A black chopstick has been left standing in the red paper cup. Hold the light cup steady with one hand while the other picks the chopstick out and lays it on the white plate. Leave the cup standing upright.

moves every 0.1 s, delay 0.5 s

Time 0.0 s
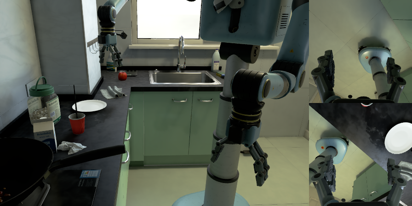C520 R444552534500600500426500568104e471459600 L552589381500600500426500567104e604541440

hold
R500502500e500503500 L500502500
R500508500e500509500 L500508500e500509500
R500517500e500518501 L500517501e500517500
R500524500e498516496 L500524501e501522501
R500529500e495508490 L501529500e501524501
R500525500e496513493 L501526500e501523500
R500522499e499521499 L501523499e500522500
R501521499e501525502 L500521500e500522500
R501522501e501527503 L500521500e500522500
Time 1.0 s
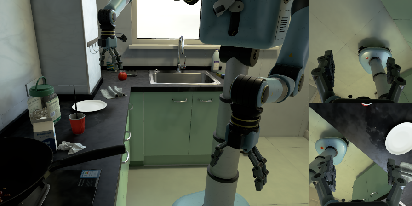C520 R444558534500600500426500568104e471464600 L552595381501600500426500567104e604546440

R500520500e507545513 L500519500e500522500
R500514500e512563519 L500514500e499522500
R500507500e509547514
Re504519505
hold
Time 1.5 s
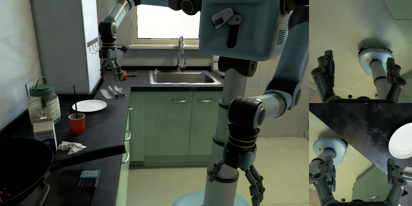C520 R444569534500600500426500568104e470471598 L552607381501600500426500567104e604555440

hold
hold
hold
R500501499499500500500
R500504495496499500500
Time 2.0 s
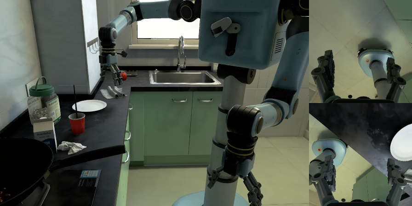C520 R443574534500600500426501567104e473490603 L552611381500600500426500567104e604564440

R498511489491496500500
R494518482485494501500
R490523476479493503500
R486526472475492506500 L500500500
R480527472473492510500
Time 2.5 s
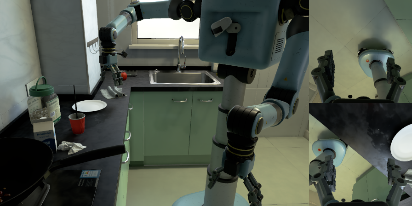C520 R443575534500600499426501567104e473491603 L552611381500600500426500567104e604563440

R475527476472493515500
R472525486474496520500
R470522496477499523500
R471519506482502525500
R473517514487504525500
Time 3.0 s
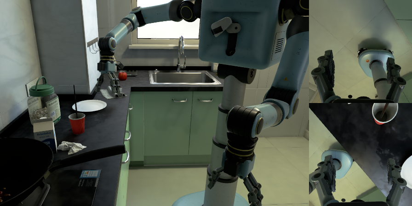C520 R439585523497595468419516556104e476498606 L552612381500600500426500567104e604563440

R478514518492505522500
R484511518495505518500
R490507515498504512500
R495504509499503507500
hold
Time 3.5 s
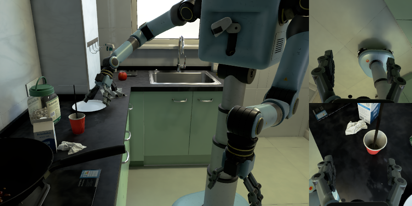C520 R425597520470570435412505547104e487518610 L552612381500600500426500567104e604563440

R499501501
hold
hold
R496503495
R492506489500500500494
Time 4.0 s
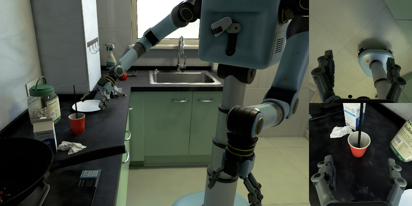C520 R419601526451557434416489553104e495525612 L552611381500600500426500567104e604563440

R487511482
R484514478500500500492
R482515474
R482515474501501500496
R482516474
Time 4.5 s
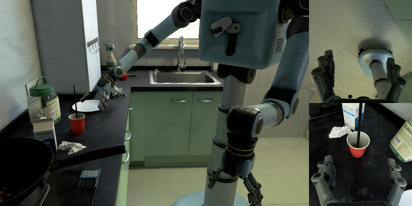C520 R417602524451557434416489553102e496531610 L552611381500600500426500567104e604563440

R483516476
R486513479
R490509485
R494505492
R498502498500500500497
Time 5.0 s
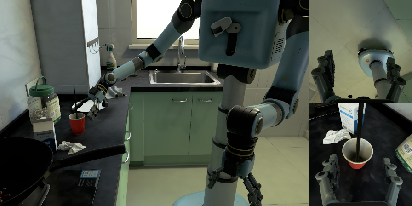C520 R410609513451557434416489553090e498546597 L552612381501600500426500567104e604563440

hold
R500499501500500500482
hold
hold
hold
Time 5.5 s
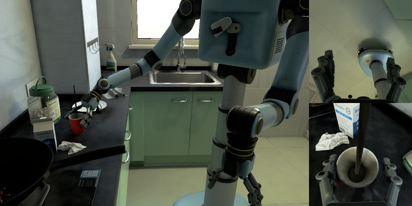C520 R405614504451557434416489553090e497554581 L552612381501600500426500567104e604563440

R500500501500500500487
hold
hold
R501500500
hold
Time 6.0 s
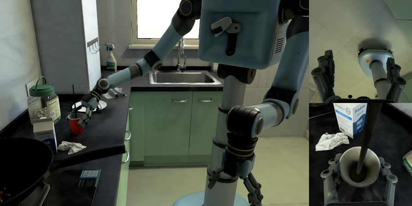C520 R404614504451557434416489553072e497554581 L552612381500600500426500567104e604563440

R500500500
hold
hold
R500496500500500500496 L498499502501502502500
R500490500 L495498505501504504500
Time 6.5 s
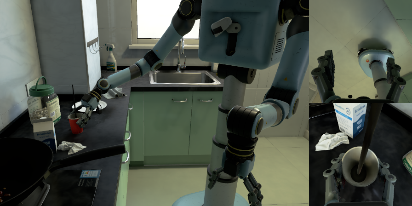C520 R405614504451557434416489553060e497554581 L552612381500600500426500567104e604563440

R501482499 L492497508502507507500
R502477498 L488496510504510510496
R505473495500498500500 L486495512505512512500
R510471492500496500500 L484494514505513513495
R516473487500494500500 L484493515505513514500
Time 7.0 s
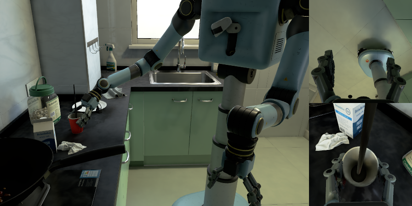C520 R404612504451557434416489553059e497554582 L551611382498600501428498569104e605564440

R521477482499492500500 L484493515505513514500
R528483477499489500500 L485493514505513515500
R533485472499488500500 L484492513505513515497
R536486470500486500500 L484492513505513515500
R538486469500486500500 L485491513504513515500
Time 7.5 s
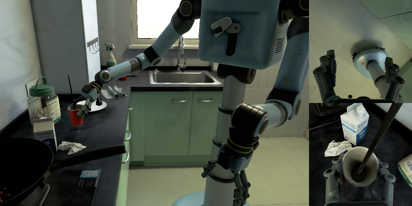C520 R407601502453558433414489550059e495550588 L545609388481598509443482580099e607565441

R538487468500485500500 L485491513504512515500
R539487468500485500500 L485490513504512516497
R539486468500485499500 L485490513504512516500
R538485468500485499500 L486489512504512516500
R538486469499485499500 L486488512503512516500
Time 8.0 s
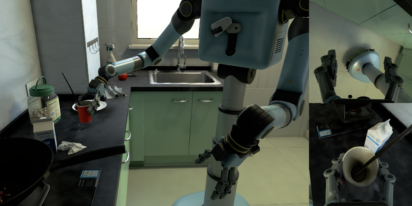C520 R422593490467557425406489533059e496549590 L536606395462589524470463588096e610565440

R538486468499485500500 L486488512503511516500
R539486469500486500500 L486488511503510517500
R538485468500486500500 L487487511504510517497
R538486469500486499500 L487487510503510517500
R538486469500485499500 L487487511503510517500
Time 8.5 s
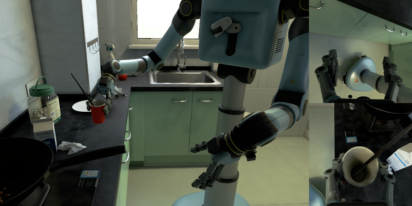C520 R441586474487558419401489508059e499555583 L529601401446574539501454589093e611565439

R538486469500485500500 L487486511503510517500
R538486469500485500500 L487485510503510517500
R538486469500486499500 L488485509502509518500
R538486470500486499500 L488485509502508518500
R537486470500486500500 L488484510503508518500
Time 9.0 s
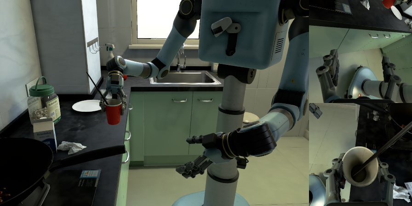C520 R461579458506557418402489484059e504563569 L522594407436554554531454583090e610564437

R537486470500486500500 L488483510503508518500
R534487472500487499500 L489483508502508518500
R531489476500488499500 L489483508502508518500
R525491481500490500500 L490484508502507517500
R520492484500492500500 L491485507502506515500
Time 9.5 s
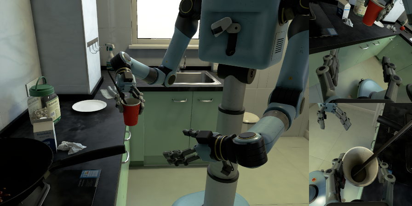C520 R480572442527557423409489460059e512568547 L515587412432531567557464574090e605561434

R515494488500495500500 L494489505502504511500
R511495492500496500500 L496492504501503507500
L498497502500502504500
L499498501
L500500500500500500500
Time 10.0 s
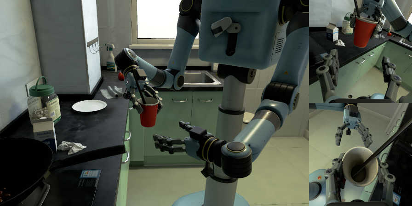C520 R496566429543557430420489442059e521566524 L509578416436505577576484563090e596555430

R501500500
R501500500
hold
hold
hold
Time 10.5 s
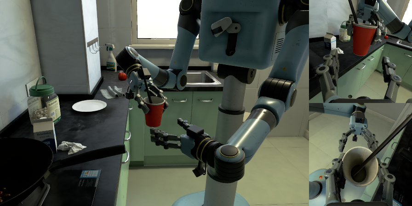C520 R499565427545557432422489439059e522565520 L508576417439500579579489561090e593552428

hold
hold
L496500506500500500497
L491500513500500500493
L486500522
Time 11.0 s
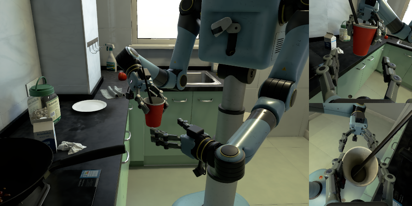C520 R499565427545557432422489439059e522565520 L508576417439500579578489561090e593552428

L482500526500500500495
L480499528499500501500
L481500527
L485500523
L488500517
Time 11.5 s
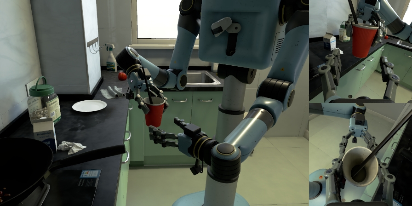C520 R499565427545557432422489439059e522565520 L505577421439500579578489561083e592553432

L494500509
L498500503500500500497
hold
L500499500500500500482
hold
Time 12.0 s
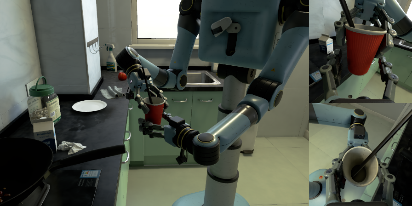C520 R499565427545557432422489439059e522565520 L496577433439500579579490561078e588555439

hold
hold
L501500500500500500489
hold
hold
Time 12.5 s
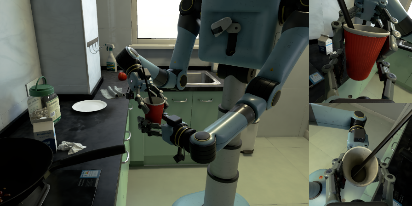C520 R499565427545557432422489439059e522565520 L495577434439500579579490561059e587555440

hold
hold
hold
hold
R500500500500500500523 L500499501
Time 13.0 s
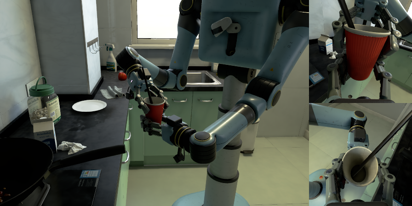C520 R499565427545557432422489439059e522565521 L495577434439500579578490561048e587555440

hold
hold
hold
hold
hold
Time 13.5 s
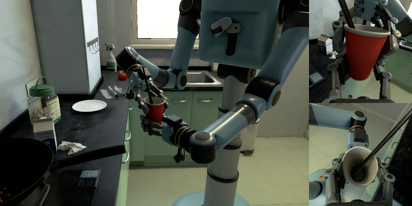C520 R499565427546557432422489439059e522565520 L495577434439500579578490561048e587555440

R500498501500500499500
R500495501500500497500
R500491501500501493508
R500488501500501490500
R499484501500501486509
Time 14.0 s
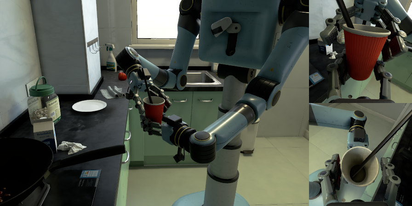C520 R499565427546557432422489439084e522565520 L495577434439500579579490561049e587555440

R498482500501501484500
R497481497501502482493
R496482494501502482500
R494483491500502482477
R492485488500501482500
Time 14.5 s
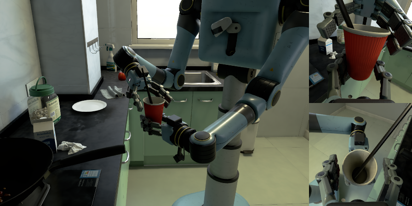C520 R499562427551552431420498440093e520565521 L495577434439500579578490561049e587555440

R491488486501501483478
R492490486501502486500
R494493488500502490485
R496495492500501493500
R497497495500500496500
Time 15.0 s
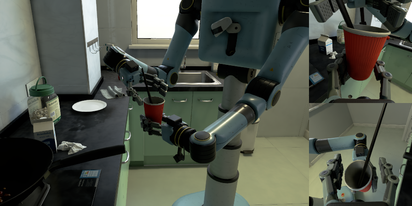C520 R497553425563536431422524442072e512562520 L495577434439500579578490561049e587555440

hold
hold
hold
hold
hold
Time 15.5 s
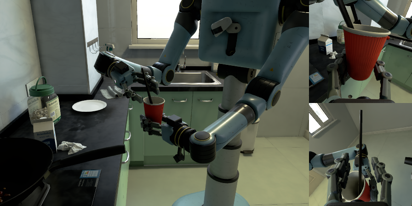C520 R493549419568523430428540443050e507558516 L495577434439500579578490561049e587555440

R502499502499500500480
R503499504498500501460
R502499504499500501460
R501499502499500500465
R500500500500500500500
hold
R500500500
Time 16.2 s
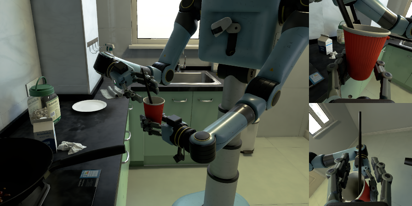C520 R493549419568522430428540443047e506558516 L495577434439500579578490561049e587555440

hold
R500500500500500501497
hold
L501499500
hold
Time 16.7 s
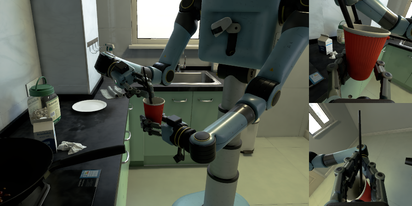C520 R494548419567522430428539443007e507558517 L495577434439500579578490561049e587555440

hold
R500493501
R500484501
R501471501499500500500
R501463501499500500500
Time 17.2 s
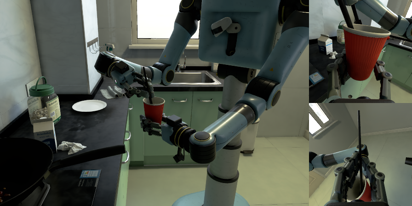C520 R494548419567523430428539443006e507558517 L495577434439500579579490561049e587555440

R501457501
R501457501
R499465504501500500500
R495475508502501501500
R490491514503502501500
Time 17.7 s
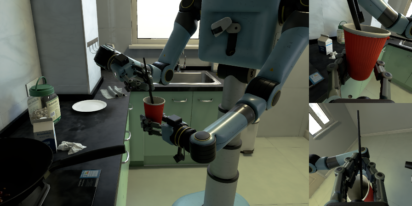C520 R494541420567522429428539443005e506557516 L495577434439500579579490561049e587555440

R485506520505503501500
R479520528507504502500
R474527534509505503500
R472531537510506504500
R471532538511506503500
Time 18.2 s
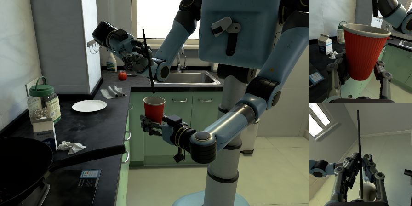C520 R492524423566525429426539445005e499552514 L495577434439500579579490561049e587555440

R471533539511506503500
R471534539511506504500
R471533539511506504500
R471532539511506504500
R470531540511506504500
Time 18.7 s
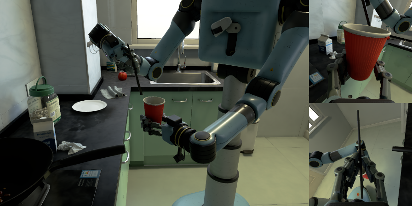C520 R480535437558538428420542458005e494555528 L495577434439500579578490561049e587555440

R470531541511506504500
R471529542511506504500
R471528543511505504500
R472526544512505504500
R472525545512506505500
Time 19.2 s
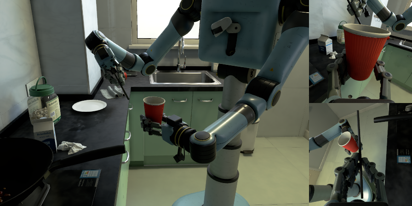C520 R463554459547556431413544477005e486553553 L495577434439500579578490561049e587555440

R472524546512506505500
R472523547512505505500
R473521548512505504500
R473519548512505505500
R474517549512505505500
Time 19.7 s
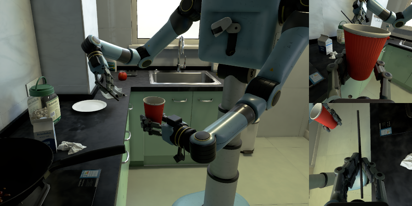C520 R450567479537570439409541492005e483548568 L495577434439500579578490561049e587555440

R474516551512505505500
R474515552512505505500
R475514552512505505500
R476512552512504505500
R475510552512504505500
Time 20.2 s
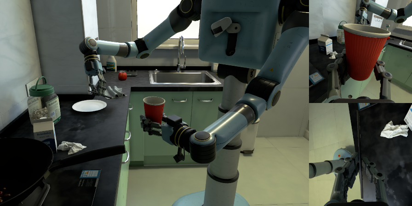C520 R436578503526584451406534508005e480539583 L495577434439500579578490561049e587555440

R475510553512504505500
R476510554512504505500
R476510554512504505500
R476510553512504505500
R476512552512504505500
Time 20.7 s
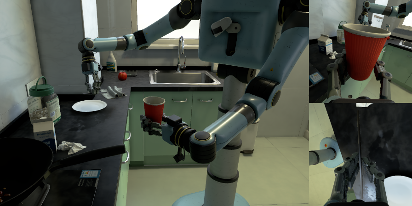C520 R423585529515593467405523522005e479528594 L495577434439500579579490561049e587555440

R477516549511504505500
R479523544509504505500
R481530539507503504500
R484535531505502502500
R487537522503501501500
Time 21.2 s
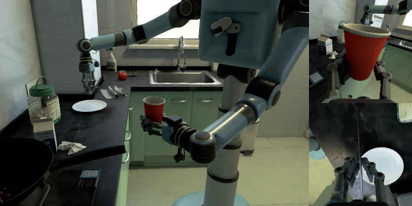C520 R409591559505599488406509533005e478521598 L495577434439500579578490561049e587555440

R492531513
R496522507
R498511502
R499504500501500501500
hold
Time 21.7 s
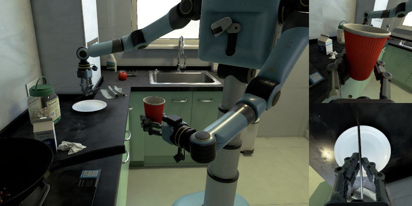C520 R401604576501600498407502537005e477527592 L495577434439500579578490561049e588555440

hold
R501500499
hold
hold
R501504499
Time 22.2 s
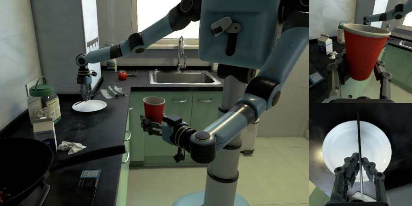C520 R399612579500600499407500537005e475532583 L495577434439500579578490561049e587555440

R502509498
R504516497
R505519498
R505517498
R504513498
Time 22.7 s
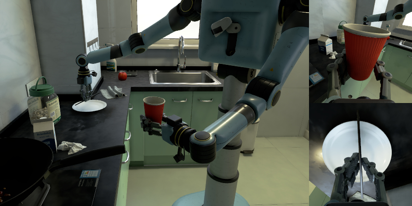C520 R399613579500600499407500537005e475532583 L495577434439500579578490561049e587555440

hold
R501503499500500500518
hold
hold
hold
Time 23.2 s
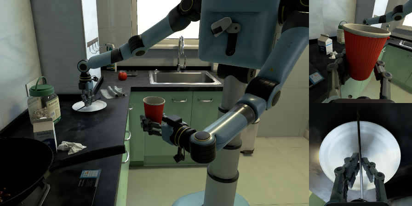C520 R401621577500600499407500537005e476535579 L495577434439500579578490561049e587555440

hold
hold
hold
R500491500500500500506
R501482499500500500520
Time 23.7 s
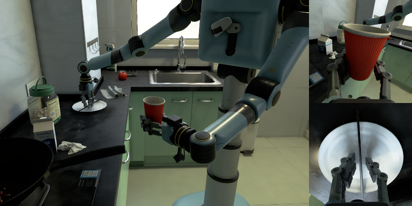C520 R401622577500600499407500537024e476535578 L495577434439500579578490561049e587555440

R503471495499499500500
R507467487497497500516
R513469474495495499500
R520477462493493498511
R524484452491491498500
R527488447490490498510
R527490446489490498500
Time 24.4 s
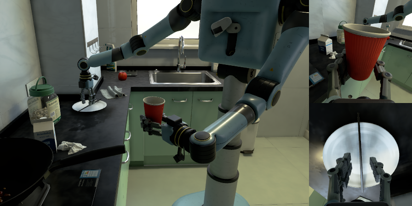C520 R401616577500600499407500537044e477534584 L495577434439500579579490561049e587555440

R527490445489490497509
R527490445489490497500
R527490445489490498508
R528490445489489498500
R528488446489489498507
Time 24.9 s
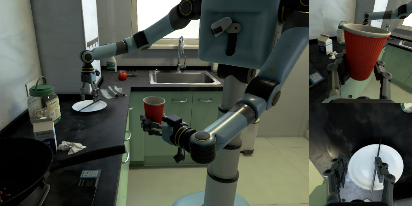C520 R412604555502599487403505523069e482529596 L495577434439500579579490561049e587555440

R528486446488490499500
R529485447488490499506
R530484449489490499500
R530482450489489499504
R530480451489489499500
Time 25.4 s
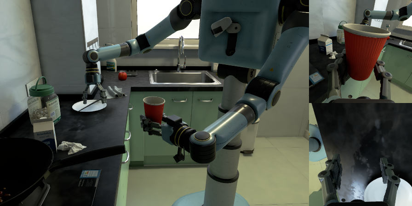C520 R424600531508596472401510507082e483534594 L495577434439500579579490561049e587555440

R531479452489489499500
R532478454489490499500
R533477455488490499503
R533475456488490500500
R533473456488490500500
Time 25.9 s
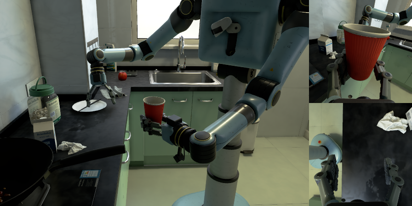C520 R439592505516589457402511486097e486543586 L495577434439500579579490561049e587555440

R534472458489489500500
R534472459489489500500
R535472460489490500500
R535471460489490500500
R534471460489490500500
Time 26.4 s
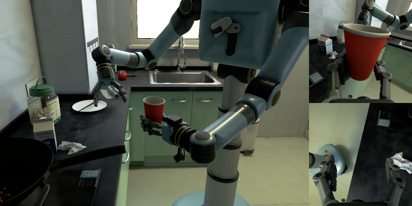C520 R455581481525579444406507467100e490552574 L495577434439500579579490561049e587555440

R534472460489490500500
R534479460490491500500
R533487461492493500496
R530499463495496500500
R527507467497498500493
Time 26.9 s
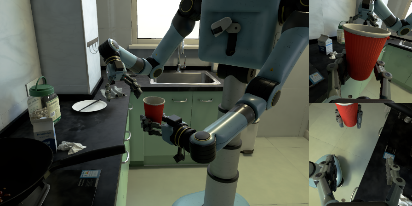C520 R472567460535568436413498450100e496560555 L495577434439500579579490561049e587555440

R524513470
R521514473
R517513479
R512510485
R507506493
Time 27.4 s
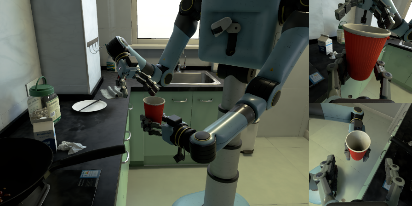C520 R489559440544558432421489439096e508565533 L495577434439500579578490561049e587555440

hold
hold
R500499500
hold
R500499500500500500477
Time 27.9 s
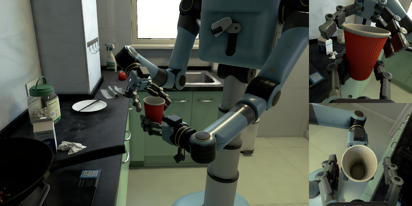C520 R499565428545557432422489439093e522566521 L495577434439500579578490561049e587555440

R500499500
R500499499500500500467
hold
hold
hold
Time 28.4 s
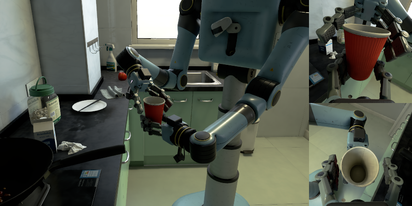C520 R499565427545557432422489439093e523566520 L495577434439500579578490561049e587555440

hold
hold
L501500501500500500529
hold
hold
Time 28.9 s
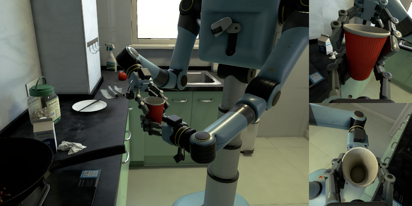C520 R499565427545557432422489439061e523565520 L495577434439500579578490561048e587555440

L500499500
hold
hold
R498499504 L503500497500500500504
R494496509 L507500491
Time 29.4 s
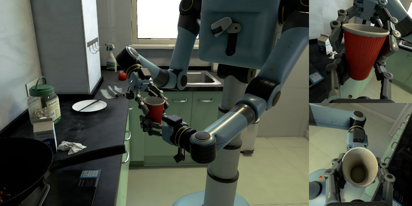C520 R499565427545557432422489439060e523565520 L496577434439500579578490561059e588555440

R485495518500501500500 L515500481500500500510
R476496526500504500497 L523499471
R467502532500509500500 L528499465500500500514
R460509535499513500500 L529499463
R456515536499516500500 L526500467500500501508
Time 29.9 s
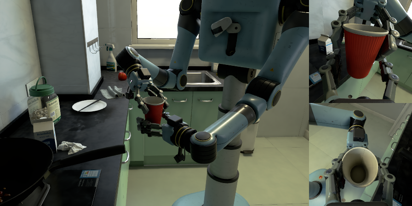C520 R498565427545558432422489439060e522565520 L496577433439500579578490561081e588555440

R455517536499518500500 L519500475
R455517535500518500500 L511499486500500500500
R455517535500518501500 L505499495
R455517535500518501500
R455517536499518501500
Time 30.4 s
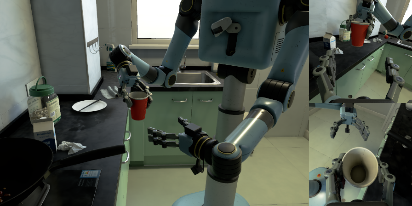C520 R483566442535557426414489450059e511567537 L508577418438500579578490561102e593554431

R455517536499518500500 L500500500
R455518536500518500500
R455518536500518500500
R454518536500518501500
R454518536500518501500
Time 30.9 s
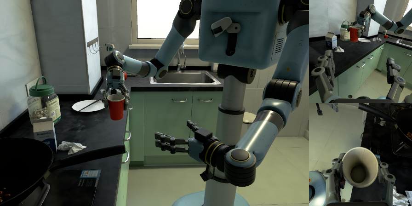C520 R460575459510557419403488480059e502562566 L512577413438500579578490561104e596552426

R455517536500519501500
R455517536500519501500
R455518537500518501500
R455518536500518500500
R456519536500518500500
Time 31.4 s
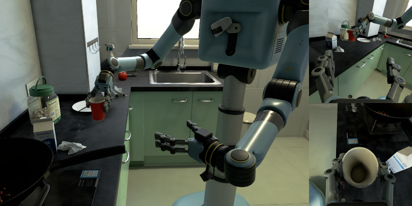C520 R434585479483557420402489513059e496551587 L512577413438500579578490561104e596552426

R463522530500516500500
R473528522500511501500
R484535513501507501500
R493539506
R499536502
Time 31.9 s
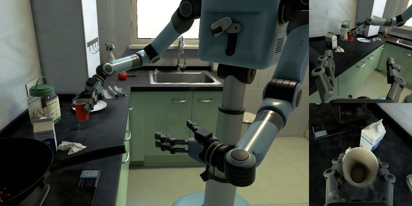C520 R414593496461557428409489540059e494547591 L512577413438500579578490561104e596552426

R502527500
R501516500
R501507500
hold
hold
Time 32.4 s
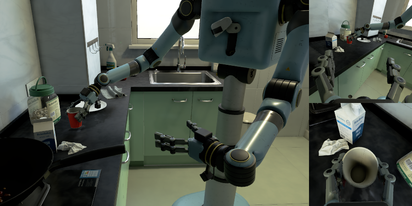C520 R404608504451557434416488552059e495551585 L512577413438500579578490561104e596552426

R501501500500500500525
hold
R500500500
hold
hold
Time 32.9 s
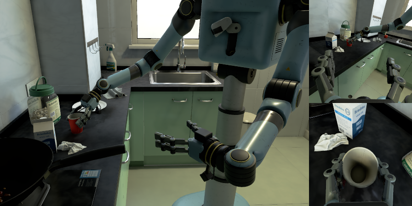C520 R404614504451557434416488552059e497554581 L512577413438500579578490561104e596552426

hold
R501497502
R504494505
R508488512500500500506
R512482518
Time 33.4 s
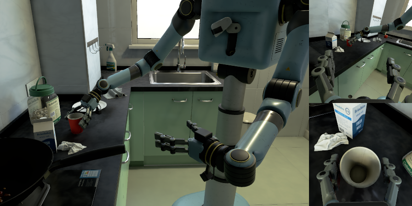C520 R404614504451557434416488552086e497554581 L512577413438500579578490561104e596552426

R516475524500500500512
R519471528
R520470528499499499504
R519472525
R515478520
R511484513
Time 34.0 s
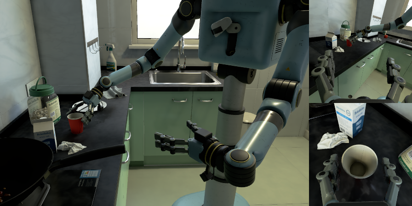C520 R406610508450557434416488553092e497551589 L512577412438500579578490561104e596552426

R508490507
hold
hold
hold
hold
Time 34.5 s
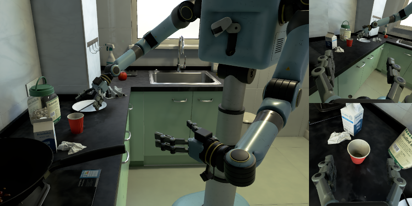C520 R415597522451557434416488553102e493527610 L512577413438500579578490561104e596552426

hold
hold
hold
hold
hold
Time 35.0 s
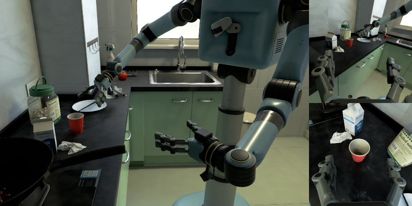C520 R416594524451557434416488553102e491520612 L512577413438500579578490561104e596552426

hold
hold
hold
hold
hold
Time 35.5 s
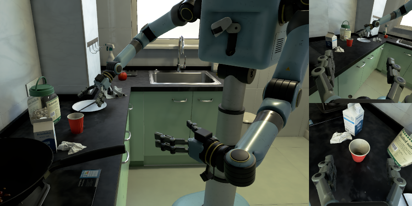C520 R416594524451557434416488552102e491520612 L512577413438500579578490561104e596552426

done
